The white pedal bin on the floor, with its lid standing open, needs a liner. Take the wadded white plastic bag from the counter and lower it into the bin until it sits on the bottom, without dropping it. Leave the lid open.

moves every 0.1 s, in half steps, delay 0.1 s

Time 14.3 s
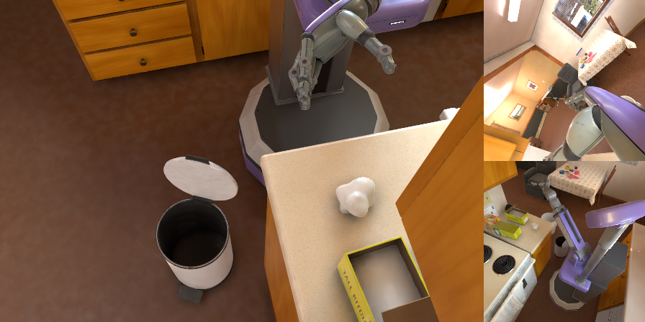C564 R532630343520497402404521479093t515490622i521603619m504605623r487605619l472601598e553645417

hold
R492512499503500499500t500504500i500497501m500496500r500496500l500498501
R480530496508498497500t500507500i500494502m500493500r500493500l500495503
R466554494515496496500t500510500i500491503m500490500r500490500l500493504
R453574492519494496500t500511500i500490503m500489500r500489500l500494503
R446590494522494494500t500511500i500489502m500489500r500489500l501493503
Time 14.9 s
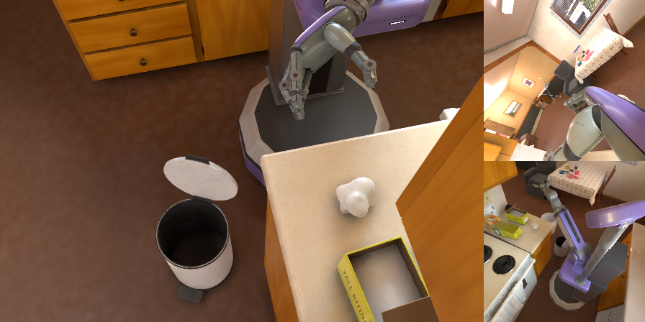C564 R528637342522503403405524479084t515498622i521596621m504597623r488597620l472596601e549647416

R442598494525494493500t500506500i500499500m500499500r500495500
R442600498525494493500t500512500i500495501m500498500r500496500l500495502
R441604500527494494500t500498500i500496500m500498500r500500499l500501500
R445604502524494495500t500500499m500495500r500496500l500498501
R446604503524496495500t500499500i500497500m500495500l500497501
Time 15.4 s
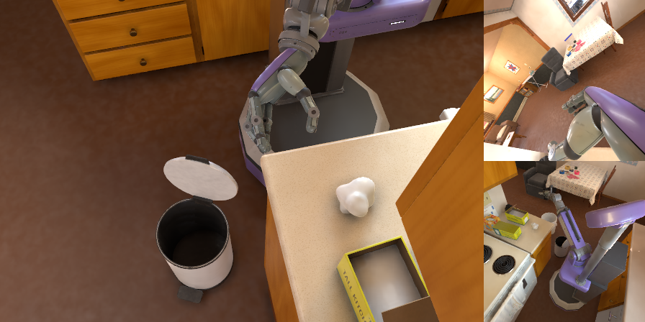C564 R513663340529521406408533479065t515509622i521587623m504590623r488589619l472590604e536658415

R449604506522496494500
R448604508522496494500m500498500r500499500
R449606510522496494500t501512499i500492500m500496499
R452608509524496495500t502526496i499485500m500492499
R456608511521496496500t500499500i500501500m500499500
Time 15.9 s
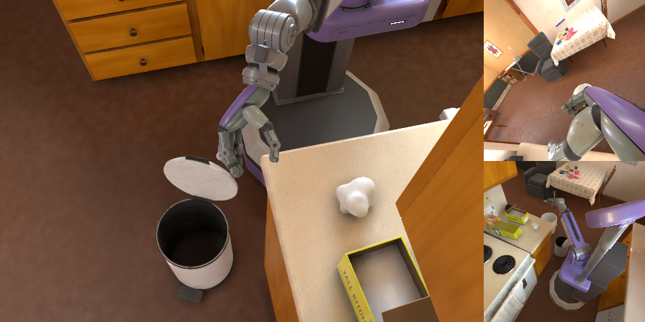C564 R501691342534536413411541482054t516514622i521582623m504584623r488585620l472587605e523671413

R455608513521498496500m500503501
R459608514521498496500
R460610515521498496500m500502500
R462612516521496496500
R464612517521496496500
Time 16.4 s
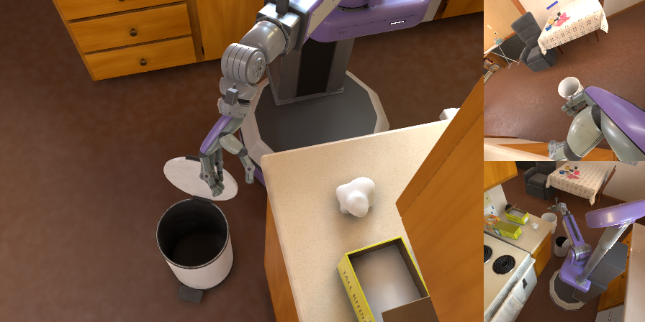C564 R490719345538549421413547487060t515510622i521585623m504585623r488585620l472587605e512687411

R469610517521496496500
R470612518519498497500
R472614518519498497500
R472612518521496498500
R477612518521496498500
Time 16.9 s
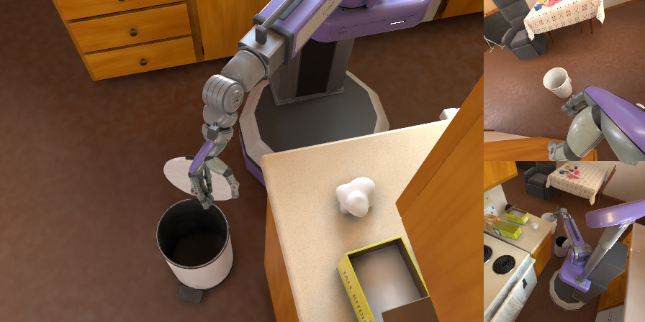C564 R482748350542559431415551492060t515510622i521585623m504585623r488585620l472587605e502705409

R479614519521496498500
R481614518519498497500
R481616518521498498500
R486616518520498500500
R488616517520496500500
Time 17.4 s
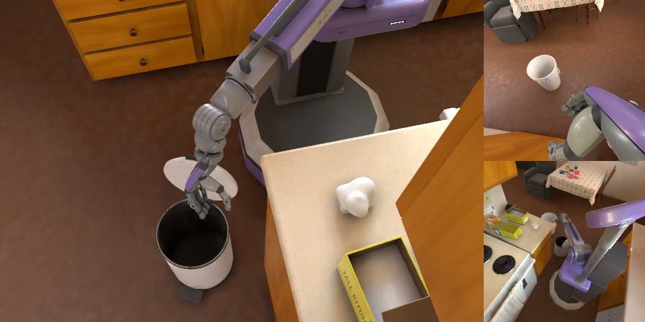C564 R477778354546569443416554498060t515510622i521585623m504585623r488585620l472587605e495724406

R490616517521496498500
R491616516521498498500
R495616517520498500500
R497616516521498503500
R499616517521498503500
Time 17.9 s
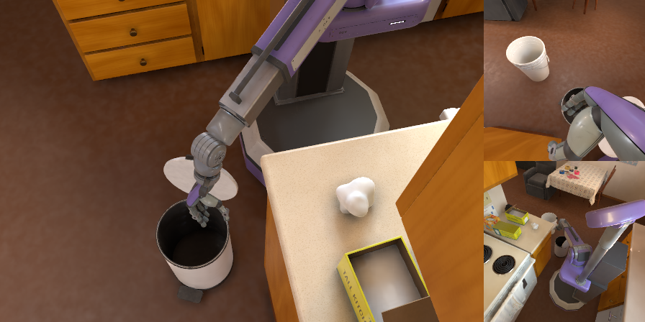C564 R475808359548576456416555504060t515510622i521585623m504585623r488585620l472587605e491745402

R500618515522500501500
R502618516521500503500
R503616517523498503500
R505614518522498505500
R506616516522500505500
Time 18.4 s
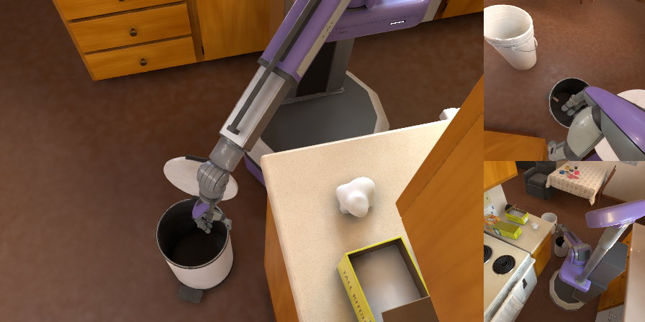C564 R475838364547584472415552513060t515510622i521585623m504585623r488586620l472587605e490768396

R507610514519500506500
R508606512519500506500
R508592512516498507500
R506578511515498506500
R505562509510500507500
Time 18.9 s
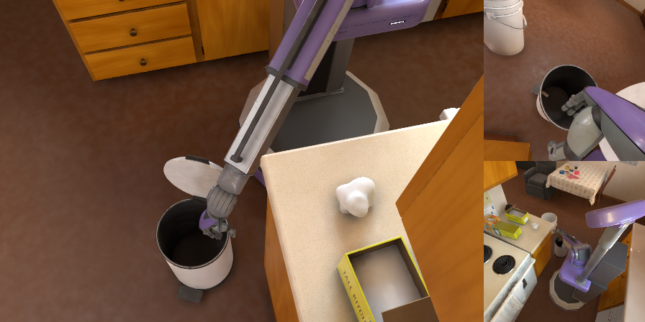C564 R477867368542590487412544520060t515510622i521585623m504585623r488586620l472587605e493795389

R504548506508500506500
R505532504
hold
R500502500
R500498500
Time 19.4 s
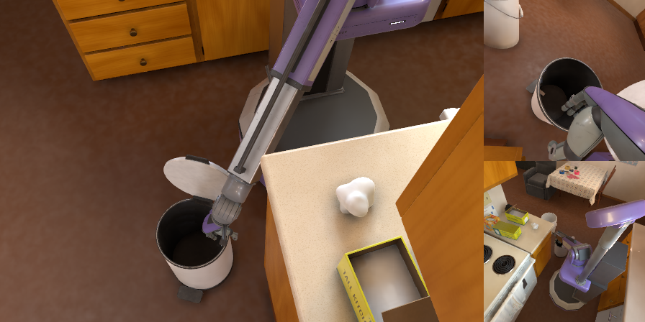C564 R477874369540591490411541522060t515510622i521585623m504585623r488586620l472587605e494802388

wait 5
R500496500
hold
R500496500e500500500
Re502502501
Re501504503
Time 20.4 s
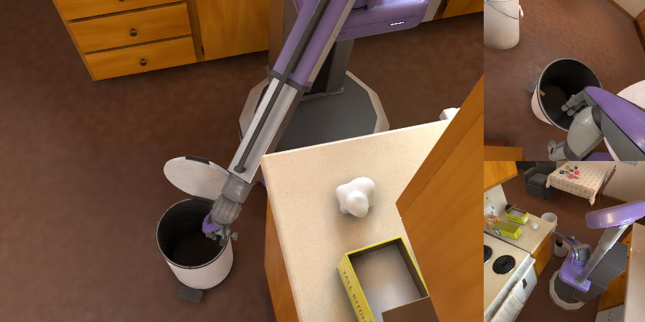C564 R477874368540591490411541522060t515510622i521585623m504585623r488586620l472587605e495802388

Re502502501
Re501506503
R500498500e502504501
hold
R502500501e502504501
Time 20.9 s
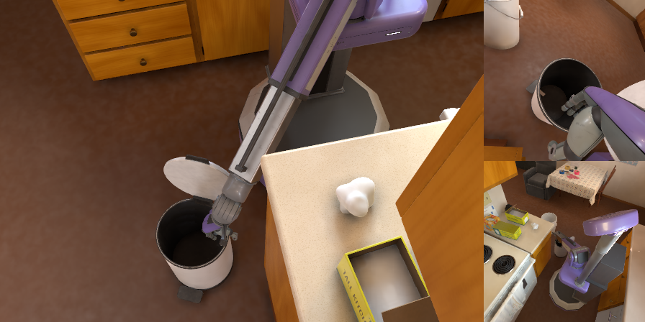C564 R477874369540591490411541522060t515510622i521585623m504585623r488586620l472587605e495802388

hold
R500502500
hold
hold
hold
R500500500
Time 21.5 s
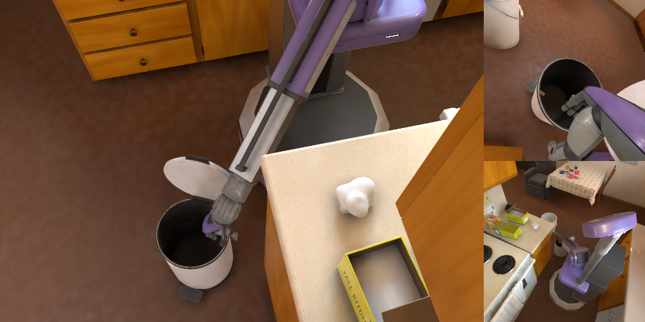C564 R477874369540591490411541522060t515510622i521585623m504585623r488586620l472587605e495803388

R500510500e500512500
R500526500e500528500
R499544502e500544500
R500554500e500554500
R502552501e501552498
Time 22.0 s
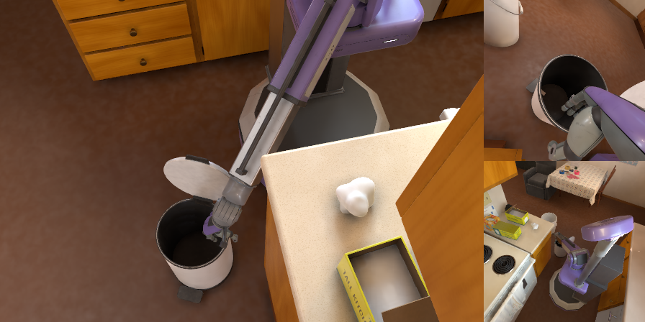C564 R477880369540591490411541522060t515510622i521585623m504585623r488586620l472587605e495808388

R502550501e501550498
R501546503e500548500
R500546500e500548500
R500540500e500542500
R500526500e501530498
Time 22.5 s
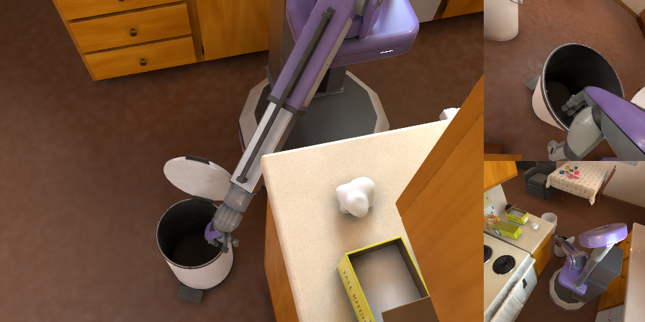C564 R477893369540591490411541522060t515510622i521585623m504585623r488586620l472587605e495821388

hold
hold
R500498500
hold
hold
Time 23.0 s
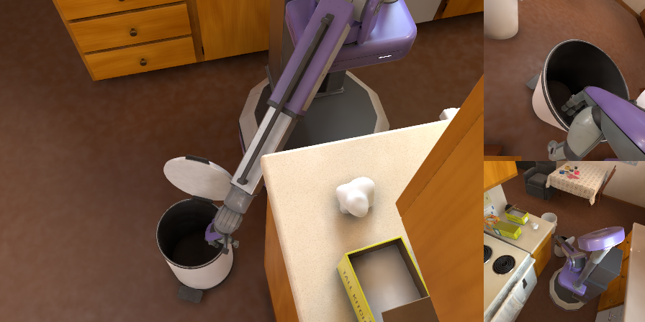C564 R478895369540591490411541522060t515510622i521585623m504585623r488586620l472587605e495824389

Rt500504500i500496500m500497500
Rt502518500i500490501m500490501
Rt504532498i502490501m499492502
Rt504533495i501483498m500486498
Rt504528494i500483498m500485497
Ri499483497m501485496
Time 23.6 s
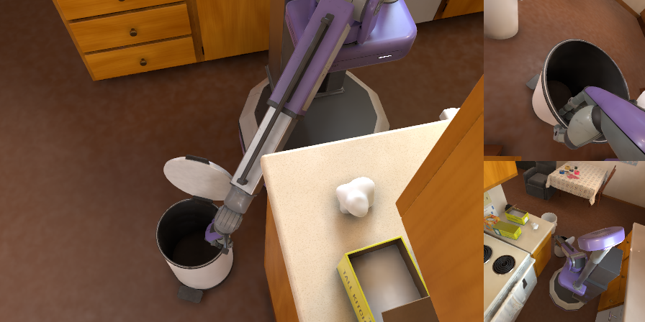C564 R478895369540591490411541522017t519539621i522570623m504572623r488586620l472587605e495824389

Rt503523490i499484496m500487497
Rt503527487i499484494m500488496
Rt503531484i499484494m500488496
Rt502532483i499484494m501488496
Rt501532483
Rt500533482i498484493
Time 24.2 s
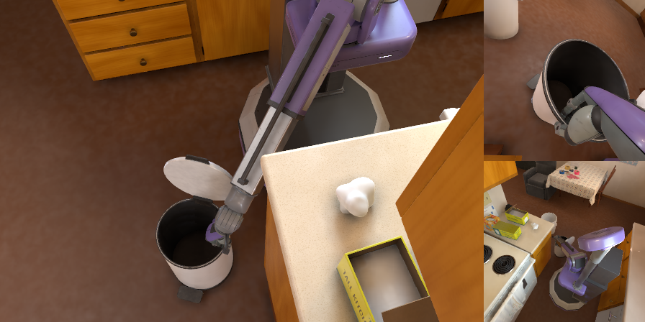C564 R478895369540591490411541522000t519542622i523559621m504556620r488586620l472587605e495824388

Rt499533482
R496500500t498534481
R492498503
R489496504499500497500
R487494505500500496500
R487492505
R486492507499500497500
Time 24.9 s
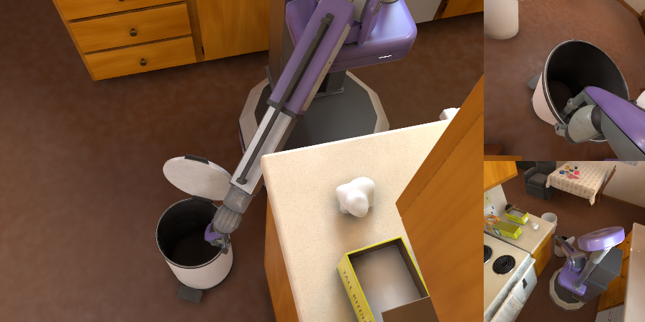C564 R477894369541591490412542521000t518542623i522558621m504555620r488586620l472587605e494823389

R489492506497500497500
hold
hold
R495498502
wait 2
R495498507
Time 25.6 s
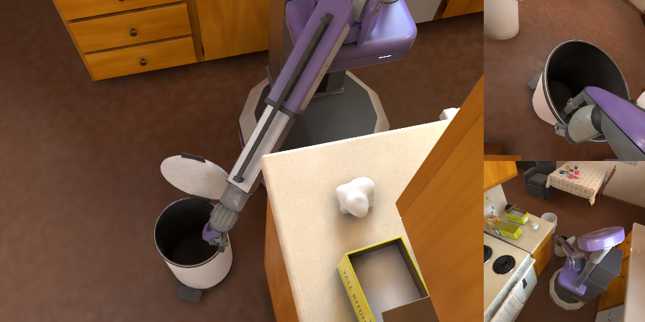C564 R476894369542590489412543521000t518542623i522558621m504555620r488586620l472587605e492823389

R495496511501498498500
R497496516501494498500
R501498522501490498500
R503498528500486500500
R503498532500486500500
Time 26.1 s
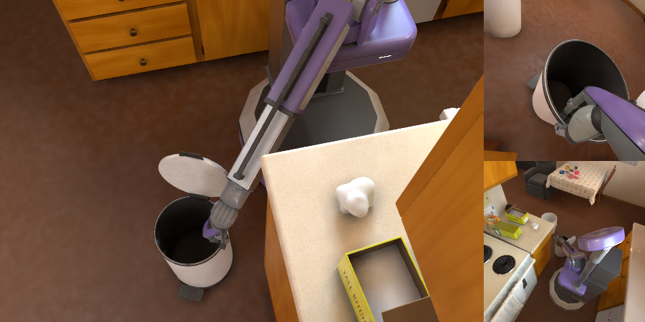C564 R476894372543590492412543517000t518542623i522558621m504556620r488586620l472587605e493823392

R502496534498484499500
R502498536499482497500
R502496536501482498500
R502498536501484498500
R500496535500484500500
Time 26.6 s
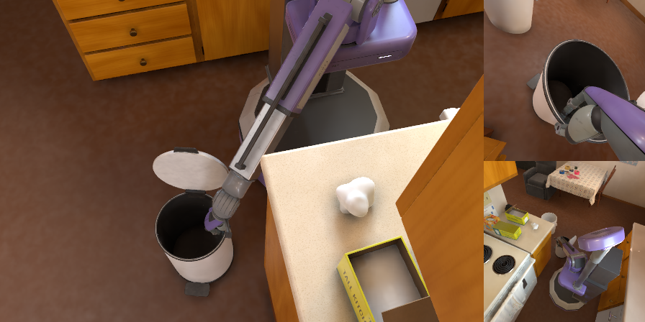C564 R478894380543590498410543504000t518542623i522558621m504556621r488586620l472587605e494822400

R499496532500484500500
R499496526500486500500
R500498520500490500500
R503500512500494500500
R505502509500496500500
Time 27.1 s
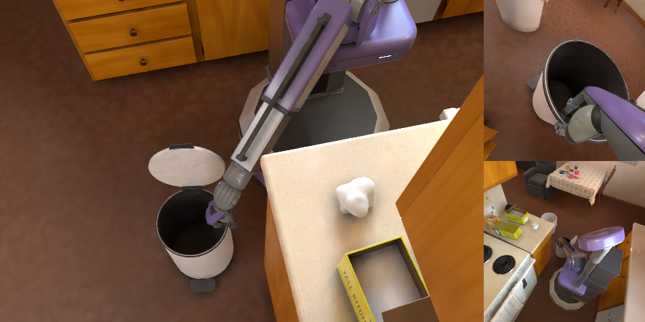C564 R479894387542590503410543494000t518542623i522558621m504556621r488586620l472587605e495822406

R507502505499498502500
R505502502
R502500501499500502500
R502502501
hold
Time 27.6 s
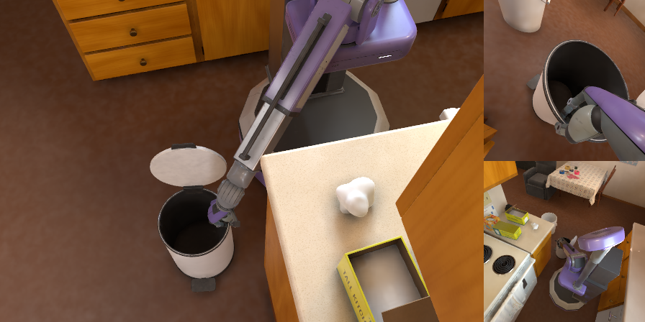C564 R480895388540591503409541492000t518543623i522559621m504556621r488586620l472587605e497823408

hold
Rt490482501i500507500m500508499r500509500l500511495
Rt489476500i499507500m501508499r500514499l500510496
Rt490474500i499513502r499517497l498509496
Rt494475499i500517502m501506500r498517496l496508496
Rt498493499i501517501m499501502r497517494
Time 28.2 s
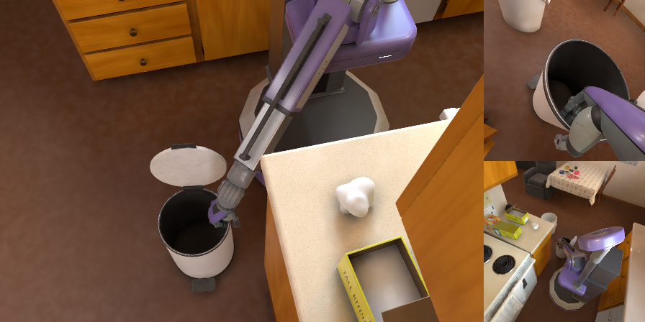C564 R480895388541591503409541492030t508521623i521568622m505564620r487600618l471597601e498823408

Rt499503499i501517500m499499502r498516493l497505497
Rt500509499i501517499m499496502r498516492l498505497
Rt501508499i501517497m499498501r499515491l498505497
Ri501516496r499515490l499505496
Ri501514496m500500501r499514489l499505496
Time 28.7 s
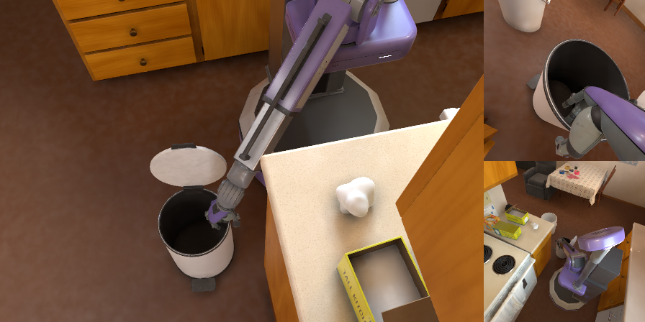C564 R480895388541591503409541493042t507522621i523595621m504563622r484625607l467606596e497823408

Rt500501500i501516494r499511490l499505496
Ri501515494r499509492l498504496
Ri501512494r499506494l498504496
R500488500t500501499i501511493l498504496
R496470498l499505495
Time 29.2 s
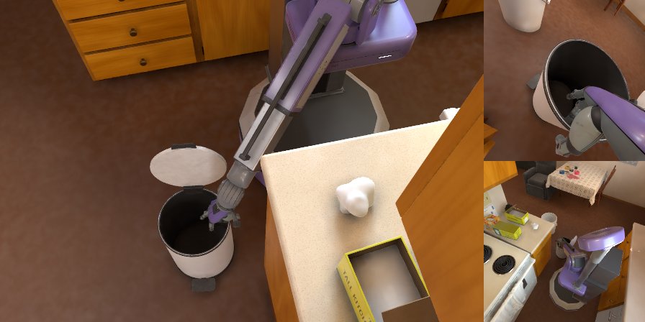C564 R480895388541591503409541493052t507524621i525618612m504563623r482641593l464613589e497822408

R490446498t500501499i500506496l498506493
R487424499499502497500t500501499i500506495l498506493
R485406500498504495500i501506495
R479394502497506492500i501506495
R477388503497508488500t500500501i501506495
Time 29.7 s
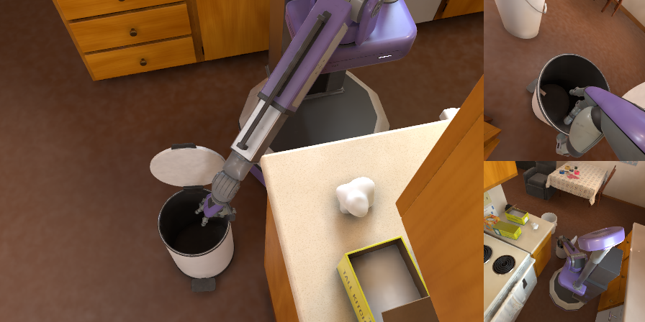C564 R478878387543590501410543494055t507526620i525628605m504563623r482642593l462620582e495810408

R474386504494508484500t500499501i501508492
R474386504492508483500t501500500i501507493
R472386503490508483500t499496500i500505494
R475386502488506482500t499493500i500505494
R476384500486506483500i500504495
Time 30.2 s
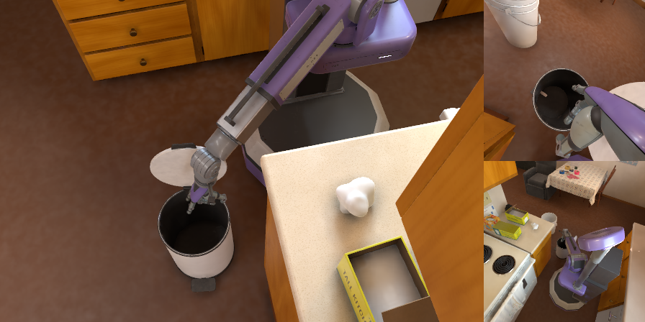C564 R471849388554584492416554497062t507523620i526637596m504563623r482642593l462621581e486786412

R477386497488504484500t499494501
R481386494487502485500
R483384488487502485500t499497501
R489386486488500488500t499496501
R490386483490500489500t499495501
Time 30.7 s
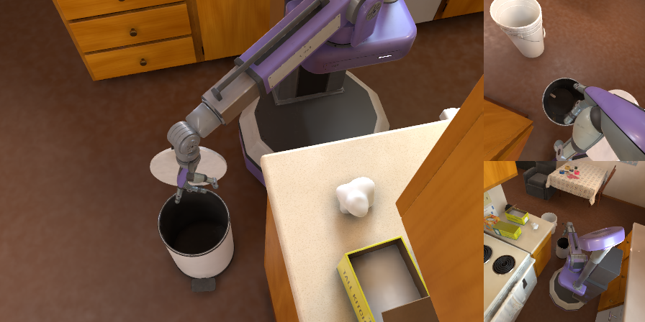C564 R467821386563575482423563493071t506515622i527641592m504563623r482642593l462621581e477764416

R494384480489500491500t499495501
R499384478491500491500t498495501
R505386474492498492500t498495501
R508386471t499495501
R513386466495500496500t499495500
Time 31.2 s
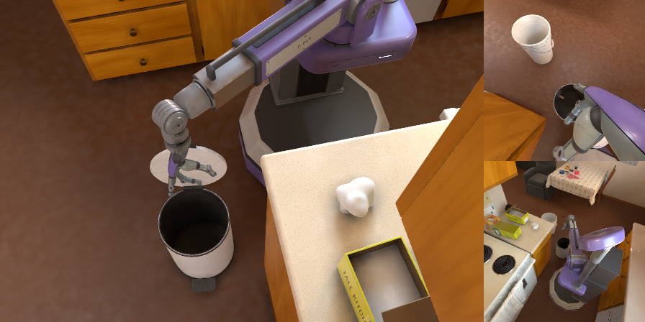C564 R467789380568570477427567488080t503507623i527641592m504563623r482642593l462621581e473737414

R519388467
R524390465t499497500
R531392465
R536394463t500499500
R542394464500502500500
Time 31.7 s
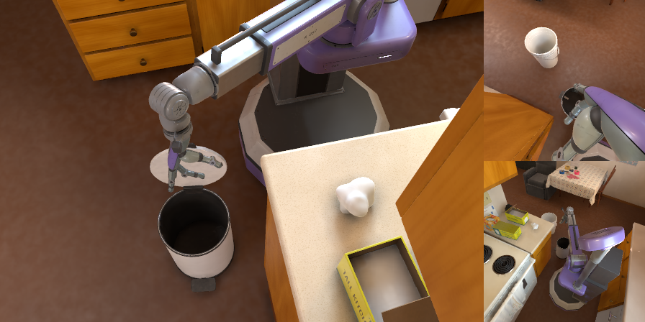C564 R472765372568569476427568487084t502503623i527641592m504563623r482642593l462621581e476719409

R550396465
R556400468502502501500
R562404468502504501500
R569408467
R578412471500502500500
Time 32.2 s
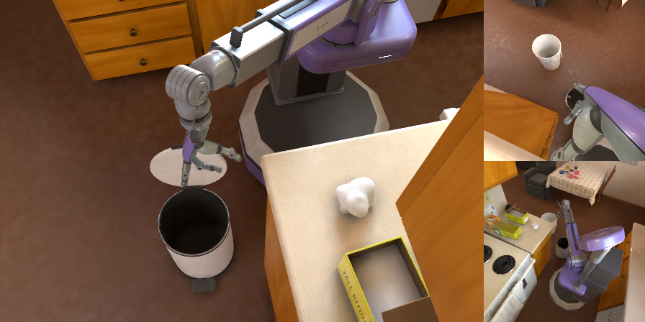C564 R486740364566570475426566490084t503503623i527641592m504563623r482642593l462621581e487697402

R584420474500502500500
R591428477500502500500
R598440480
R604448483
R608458484501500498500
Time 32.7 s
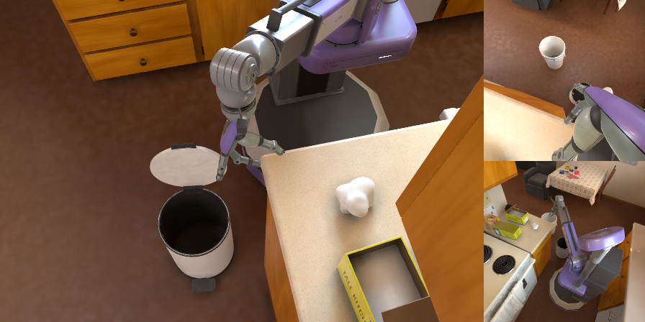C564 R508722358565571474425566492084t503503623i527641592m504563623r482642593l462621581e506681397

R611466486
R615474487
R615480487
R615484487
R614486489
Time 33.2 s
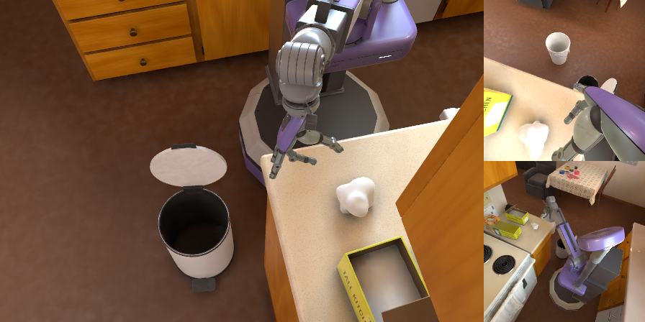C564 R536715355565571474425566492084t503503623i527641592m504563623r482642593l462621581e530675394

R610488489499500497500
R603490491
R589492491
R576492492
R562492494
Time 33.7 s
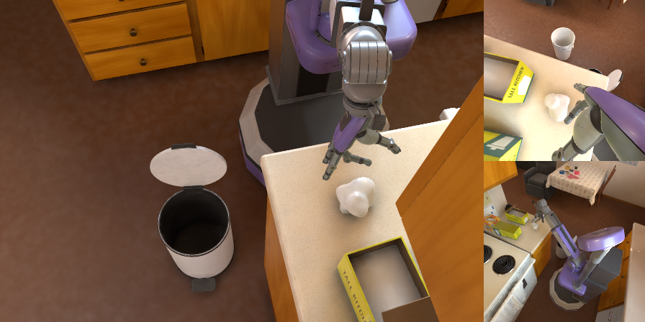C564 R562712353566571474425566492084t503503623i527641592m504563623r482642593l462621581e552673393

R548492495498500499500
R532494497
hold
hold
R499500502
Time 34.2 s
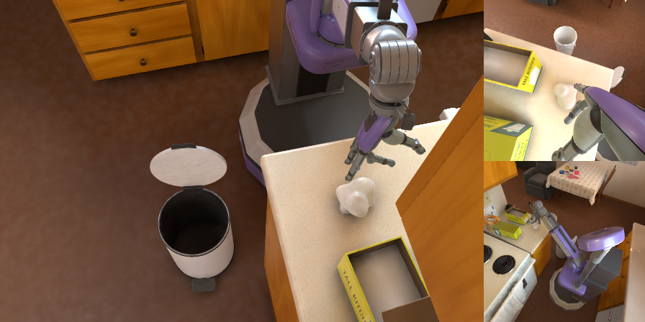C564 R571711352566571473425566492084t503503623i527641592m504563623r482642593l462621581e561672392

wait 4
R497500501
hold
hold
hold
R493514495
R490532489500498500500
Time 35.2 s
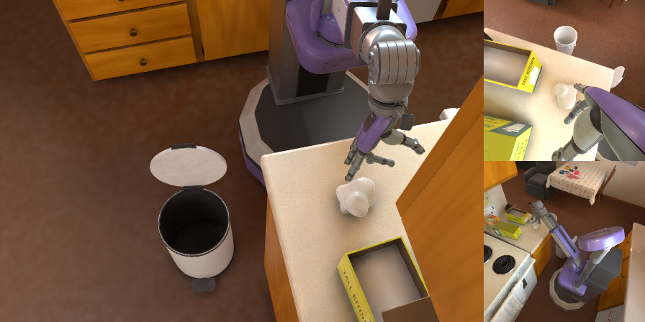C564 R571712352566570473426566492084t503503623i527641592m504563623r482642593l462621581e560673392

R486546483498496499500
R485550480497494501500
R485546480497496501500
R488540484497498501500
R491530490497498501500
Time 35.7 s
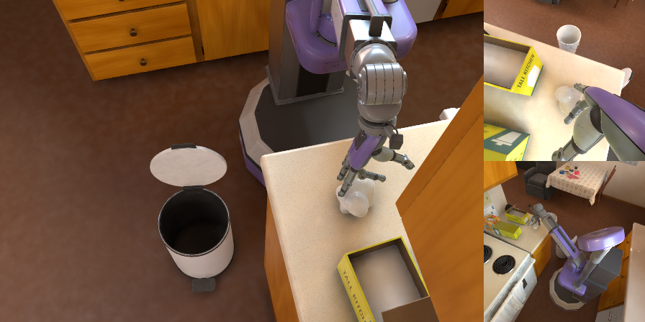C564 R568722348567570475426566488084t503503623i527641592m504563623r482642593l462621581e558682389

R494522493
R495510498
hold
hold
hold
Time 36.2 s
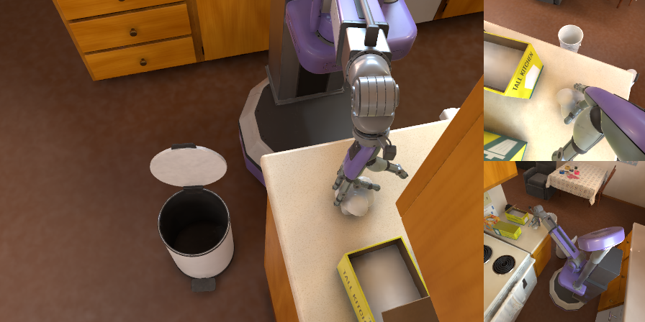C564 R567727346567570475426566487084t503503623i527641592m504563623r482642593l462621581e556686388

Rm500509499
Rm500511501
Rm500518503
Rm500518502
Rm500518501
Rm500518500
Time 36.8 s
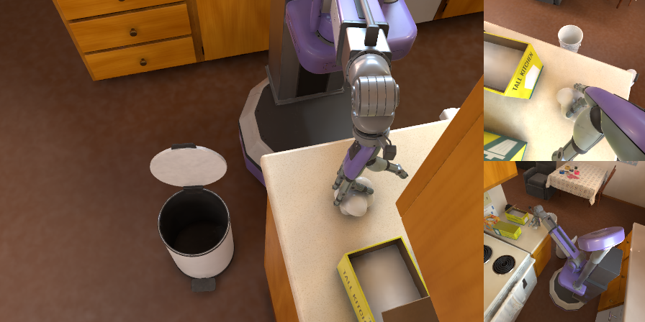C564 R567727346567570475426566487093t503502623i527641592m504584625r482642592l462621581e556686388

Rm500518499
R500500500m500518498
Rt500501500m500518497
Rt501501500m500518496
Rt502500500m500518495
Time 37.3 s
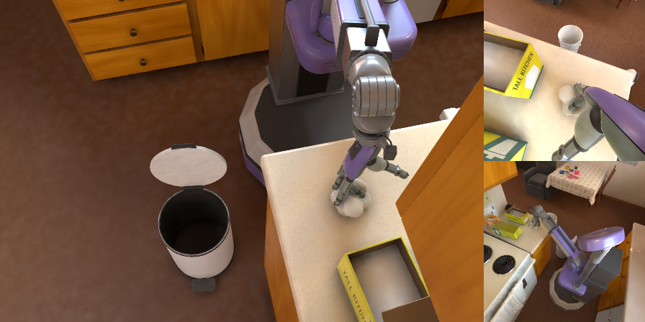C564 R567727346567570475426566487093t502502623i527641591m504602624r482642592l462621581e557686388

Rt501498500m500518494
Rt500496501m500518494
Rt498496500i500499501m500517493
Rt498499500m500517492
Rt499504500m500517492
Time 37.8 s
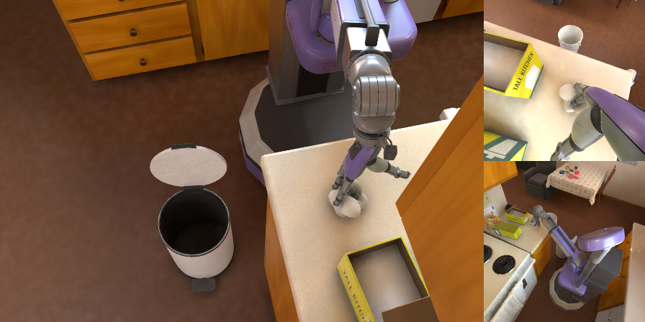C564 R567727346566570475426566487093t502499624i527642590m505615621r482643592l462621581e557686388

Rt500504500m500517491
Rm500517491
Rt500500501m500516490
Rt500499500m499516490
Rt500499500m499516490
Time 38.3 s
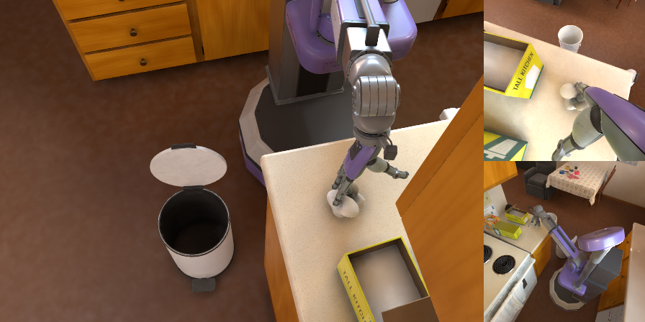C564 R567727346566570475426566487093t502503624i527642589m505622617r482643591l462621581e557686388

Rt501502500m499514492
R497498501t500501500
R490484502500502500500m500513492
R481464503497506501500m500513492
R465442504495512502500m500513492
R449426506494516504500m500512492
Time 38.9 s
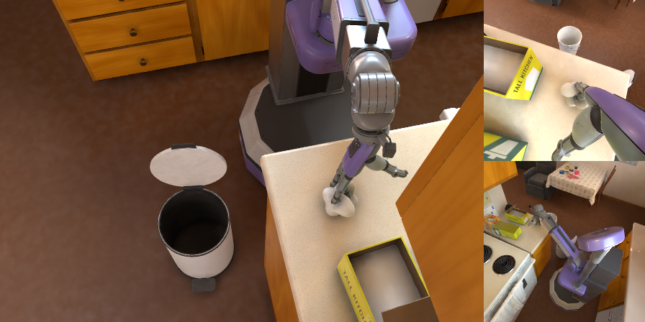C564 R565722346565570472425565488093t502503624i527643589m504629615r482644590l462621581e555681389

R429422508491520505500m500512491
R414428508491520505500
R397444509494522504500m500510492
R390464506495522502500
R383488507495522502500
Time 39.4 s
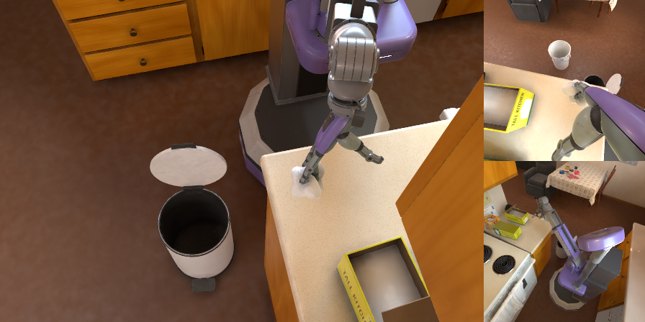C564 R547707347558571459422562497093t502503624i528643589m504632613r481644589l462621581e545669392

R382506509497520503500
R382522514497522501500
R388536516499522497500
R395550519500524496500
R402564520502524496500
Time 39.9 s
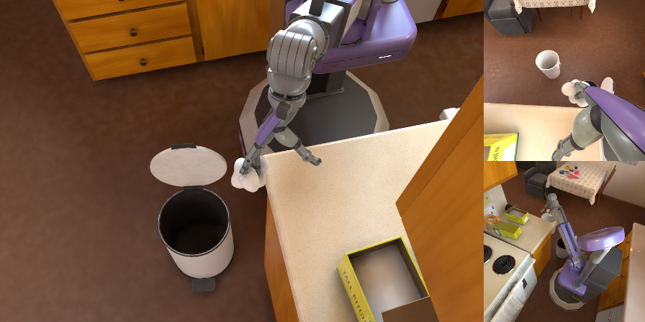C564 R517709349549569447422562509093t502503624i528643589m504632612r481644589l462621581e524671395

R412576520502526495500
R422586518503526493500
R431594518505526493500
R437600518507524494500
R444604519507524494500
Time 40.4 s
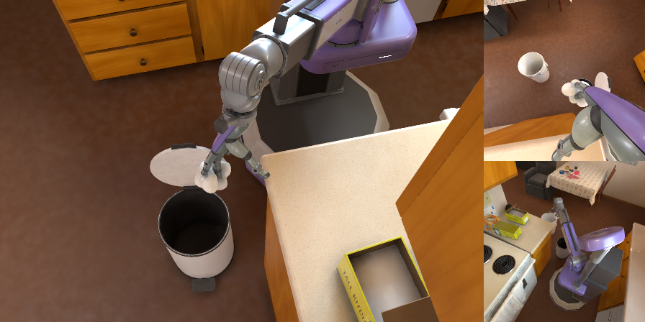C564 R495728352542568439430567526093t502503624i528643589m504633612r481644589l462621581e508687398

R450606519507524494500
R454608521509524495500
R457606523509524495500t500501500
R459608523509524495500
R463608525510524498500
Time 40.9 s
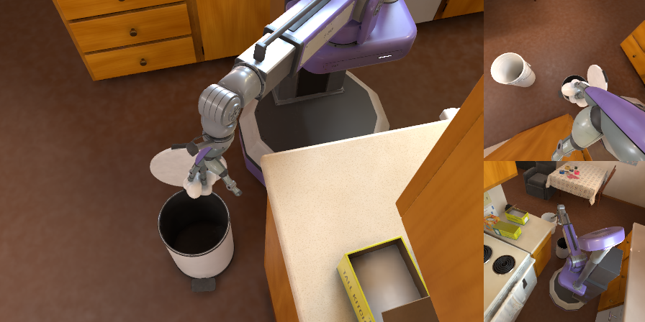C564 R481758358532569435442568545093t502503624i528643589m504633612r481644589l462621581e498713400

R466610527510522498500t500499500
R468610527511522496500t500499500
R468610527511522496500
R468610527511524496500
R470610528511524496500t500501500
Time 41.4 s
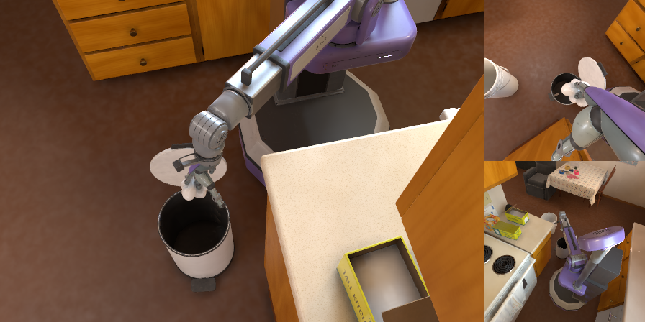C564 R473783363523573436454567559093t502503624i528643589m504633612r481644589l462621581e493731401

R470608528512522497500
R472608529512522497500
R470610528512522497500
R470610528512522497500t500499500
R471608526512522497500
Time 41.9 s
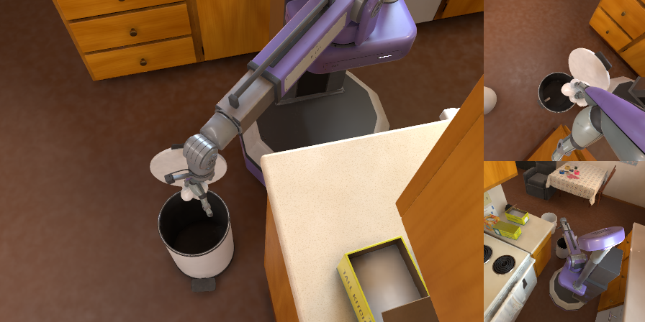C564 R465811370514578439469562572093t502503624i528643589m504634611r481644589l462621581e487753401

R472604525512522497500
R472598523512520499500
R476588520510518498500t500501500
R479574517507516499500
R484558512507512499500
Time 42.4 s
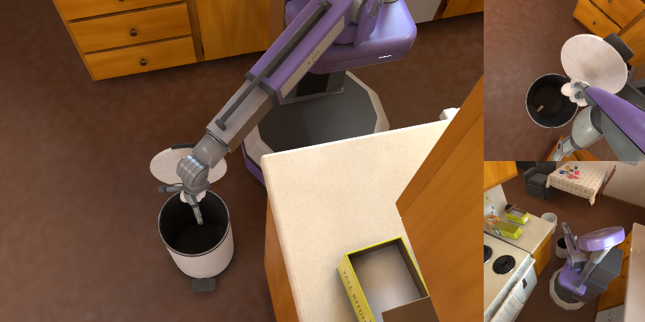C564 R457838376506583444484556581093t502502624i528643589m504634611r481644589l462621581e479774400

R486546511507508499500
R490528507504506500500t500499500
hold
hold
hold
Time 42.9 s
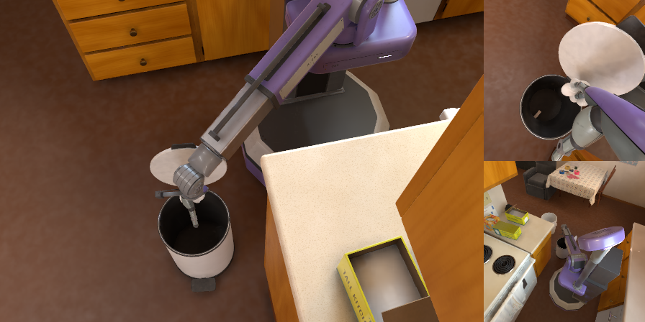C564 R454848378502585447491553585093t502503624i528643589m504634611r481644590l462621581e476783399

Rt500501500
hold
R503498499
hold
Rt500499500
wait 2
R500520496
R500546491t500501500
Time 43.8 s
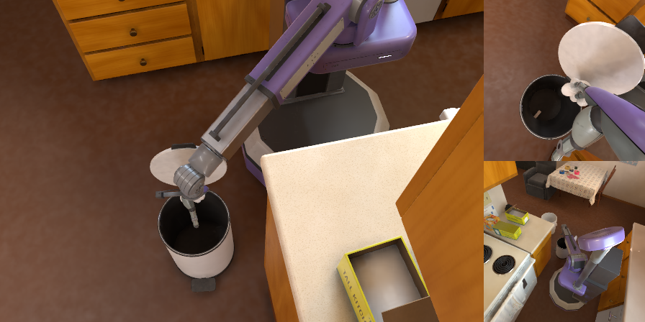C564 R454848378502585448491552585093t502503624i528643589m504634611r481644590l462621581e476783398

R497572488
R497588488
R500602491
R502610495t500499500
R504614502
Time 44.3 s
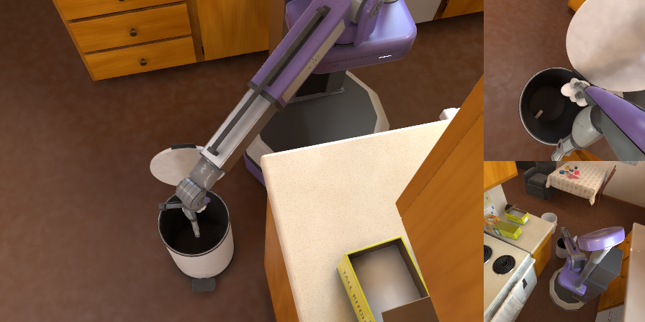C564 R454869375502585447491553585093t502503624i528643589m504634611r481644590l462621581e475804395

R503614508
R501610512500498500500
R499608513t500501500
R500602509
R502592505502498501500
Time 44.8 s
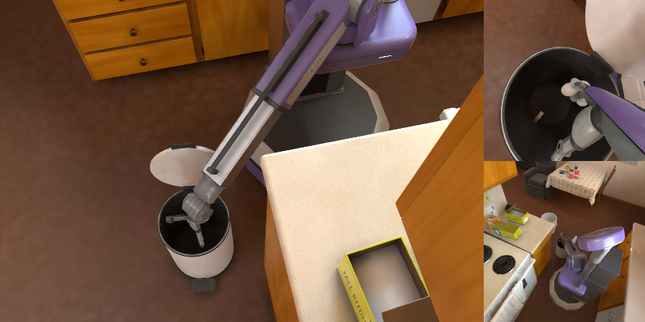C564 R454895377503585447490553584093t502503624i528643589m504634611r481644590l462621581e474825396

R503576503
R504564502t500499500
R502550501
R504538500
R502518501t501500500
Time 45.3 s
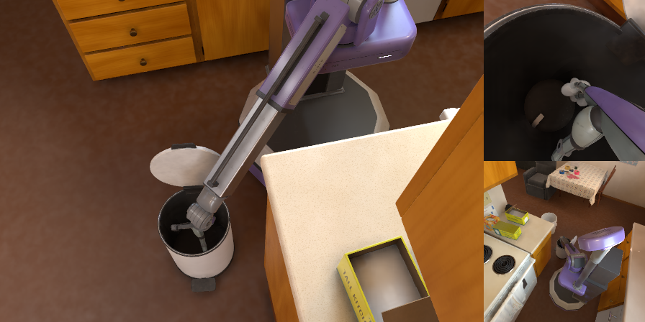C564 R455914378503585448489552585093t502503624i528643589m504634611r481644590l462621581e474842395

R502506501t500501500
hold
hold
Rt500499500
R500506500t500499500
R500518500e500520500
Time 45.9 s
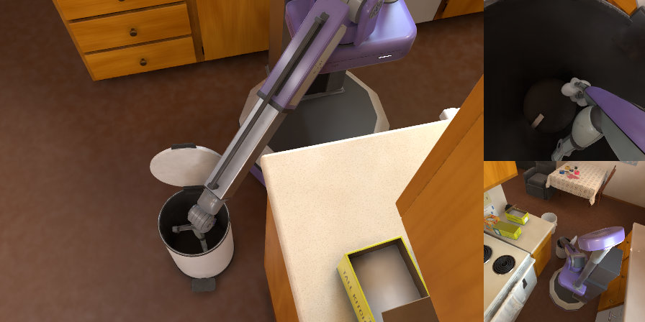C564 R455917378503585448489552585093t502503624i528642589m504634611r481644590l462621581e474845395

R500534500e500536500
R500546500t500501500e500548500
R500554500e500556500
R500558500e497558501
R500556500e499558502
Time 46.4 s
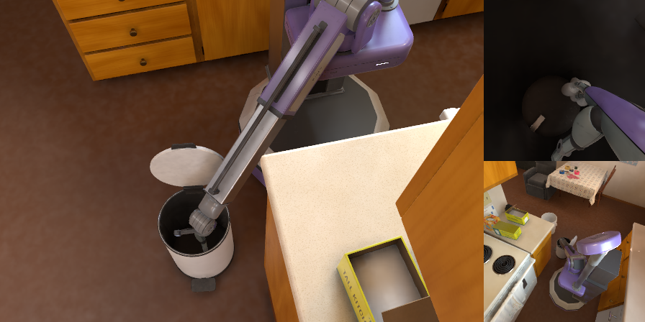C564 R455930378503585448489552585093t502503624i528642589m504635611r481644590l462621581e474857395

R500550500e500552500
R500548500t500499500e500550500
R500548500e499550502
R500546500e499548502
R500540500e500542500
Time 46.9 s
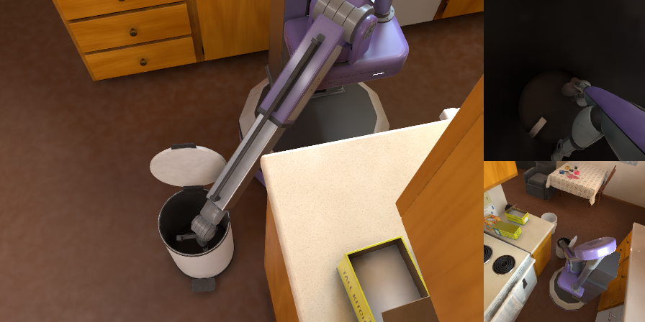C564 R455941378503585448489552585093t502503624i528642589m504635611r481644590l462621581e474867395

R500540500t500501500e500542500
R500536500e502540501
R500528500e502532501
R500514500
Rt500499500
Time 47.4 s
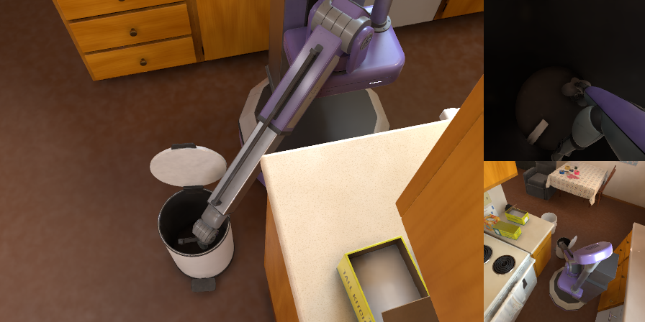C564 R455950378503585448489552585093t502503624i528642589m504635611r481644590l462621581e474877395

hold
hold
hold
Rt500501500m500495503
Rm500483509
Rm500483509
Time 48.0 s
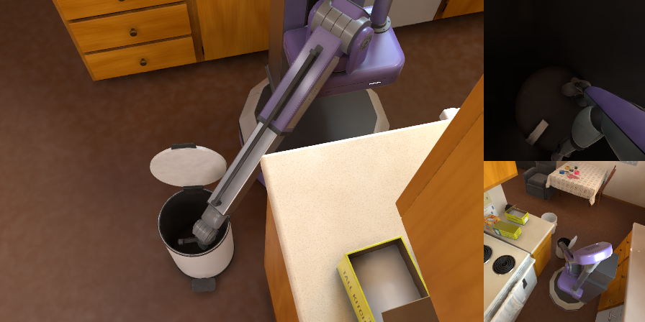C564 R455950378503585448489552585093t502503624i528642589m503631613r481644590l462621581e474878395

Rm500483507
Rt500499500m500482506
Rm500482505
Rm500482503
Rm500482502
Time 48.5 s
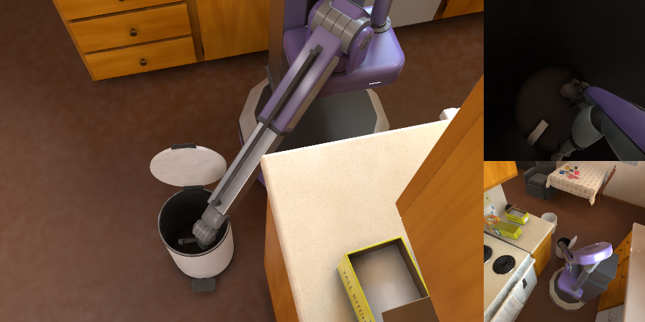C564 R455950378503586448489552585093t502503624i528641591m504603624r481642592l462621581e474878395

Rt500501500m500482501
Rm500482499
Rm500485498
Rt500499500m500489498
Rt500499500
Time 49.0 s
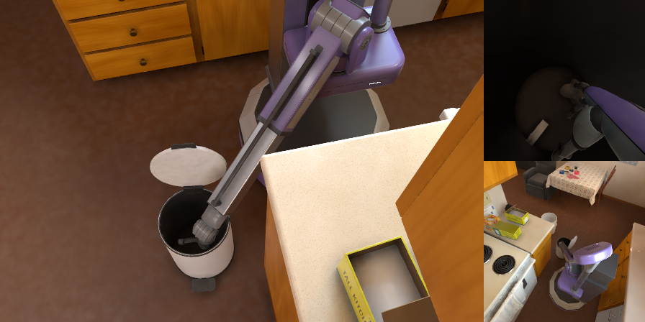C564 R455950378503586448489552585089t503504624i527641591m504575624r482642592l462621581e474878395

R502490501t500500499
R502472501502500501500m500499499
R501448503504500502500
R501428503505502504500t500499500
R502406505507502505500
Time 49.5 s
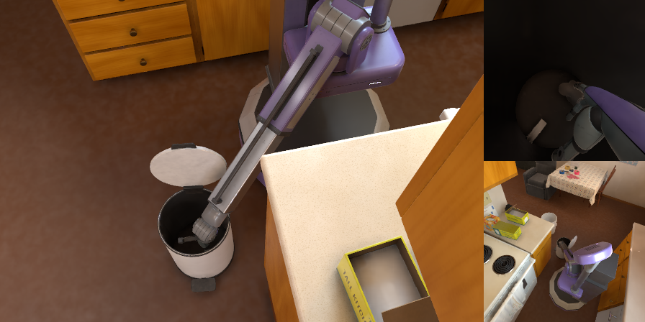C564 R455943378502586450489550586087t503504623i527640592m504572623r482642592l462621581e474873395

R503392508508502506500
R503384508507502505500
R503380508506502507500
R502382505
R502382501
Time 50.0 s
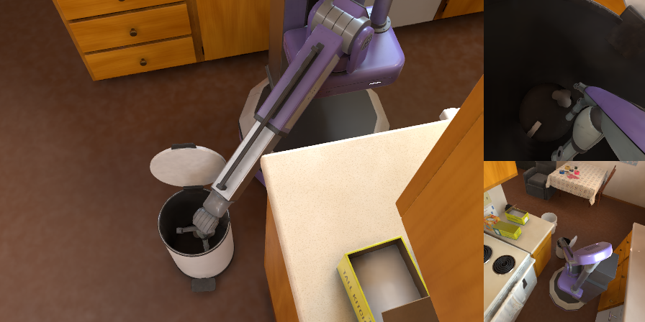C564 R456916380497589455488545589088t503503624i527640592m504572623r482642593l462621581e478850395

R499382497496498498500
R494382493493498497500
R494382493492498494500
R495382496494498493500
R496380498496498494500
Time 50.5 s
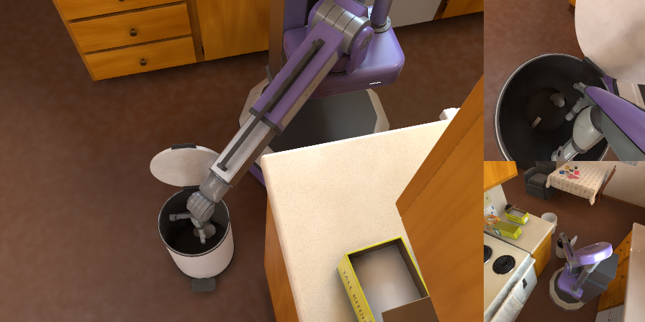C564 R455887379500587451488548587088t503503624i527640592m504572623r482642593l462621581e479823397

R498382499495498496500
R499386497
R498390495497500497500
R499402493497500497500
R499414493
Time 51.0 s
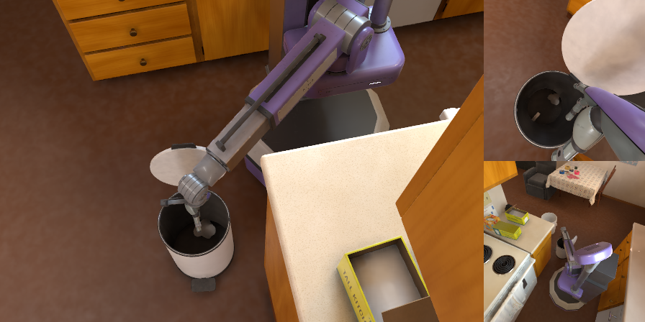C564 R455858379503586449489551586088t503503624i527640592m504572623r482642593l462621581e477799399

R500430496
R500444496
R500462496
hold
R500496500
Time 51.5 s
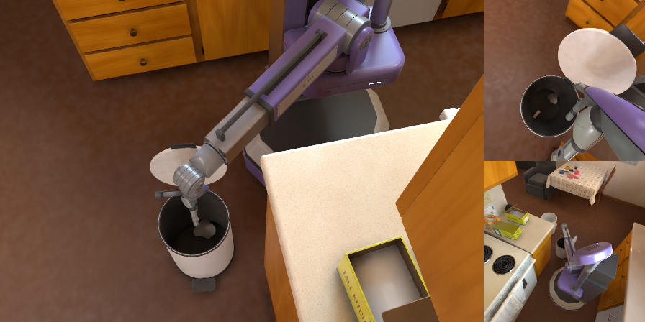C564 R455844377503586449489551585088t503503624i527640592m504572623r482642593l462621581e477785398

hold
hold
hold
hold
hold
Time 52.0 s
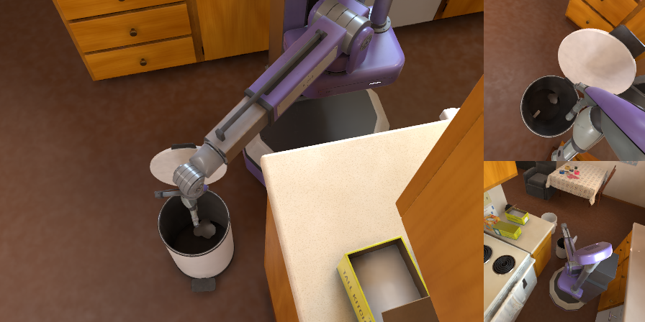C564 R455844378503586449489551585088t503503624i527640592m504572623r482642593l462621581e477784398

hold
hold
hold
hold
hold
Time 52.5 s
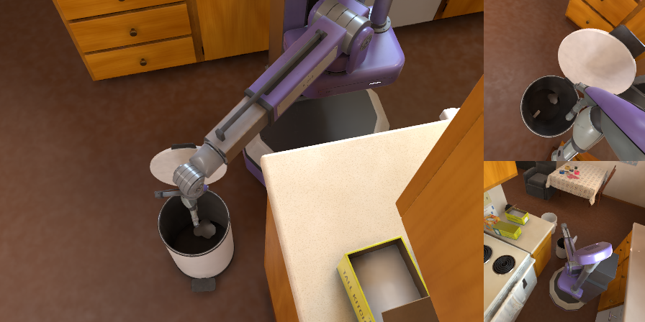C564 R455844378503586449489551585088t503503624i527640592m504572623r482642593l462621581e477784398

done
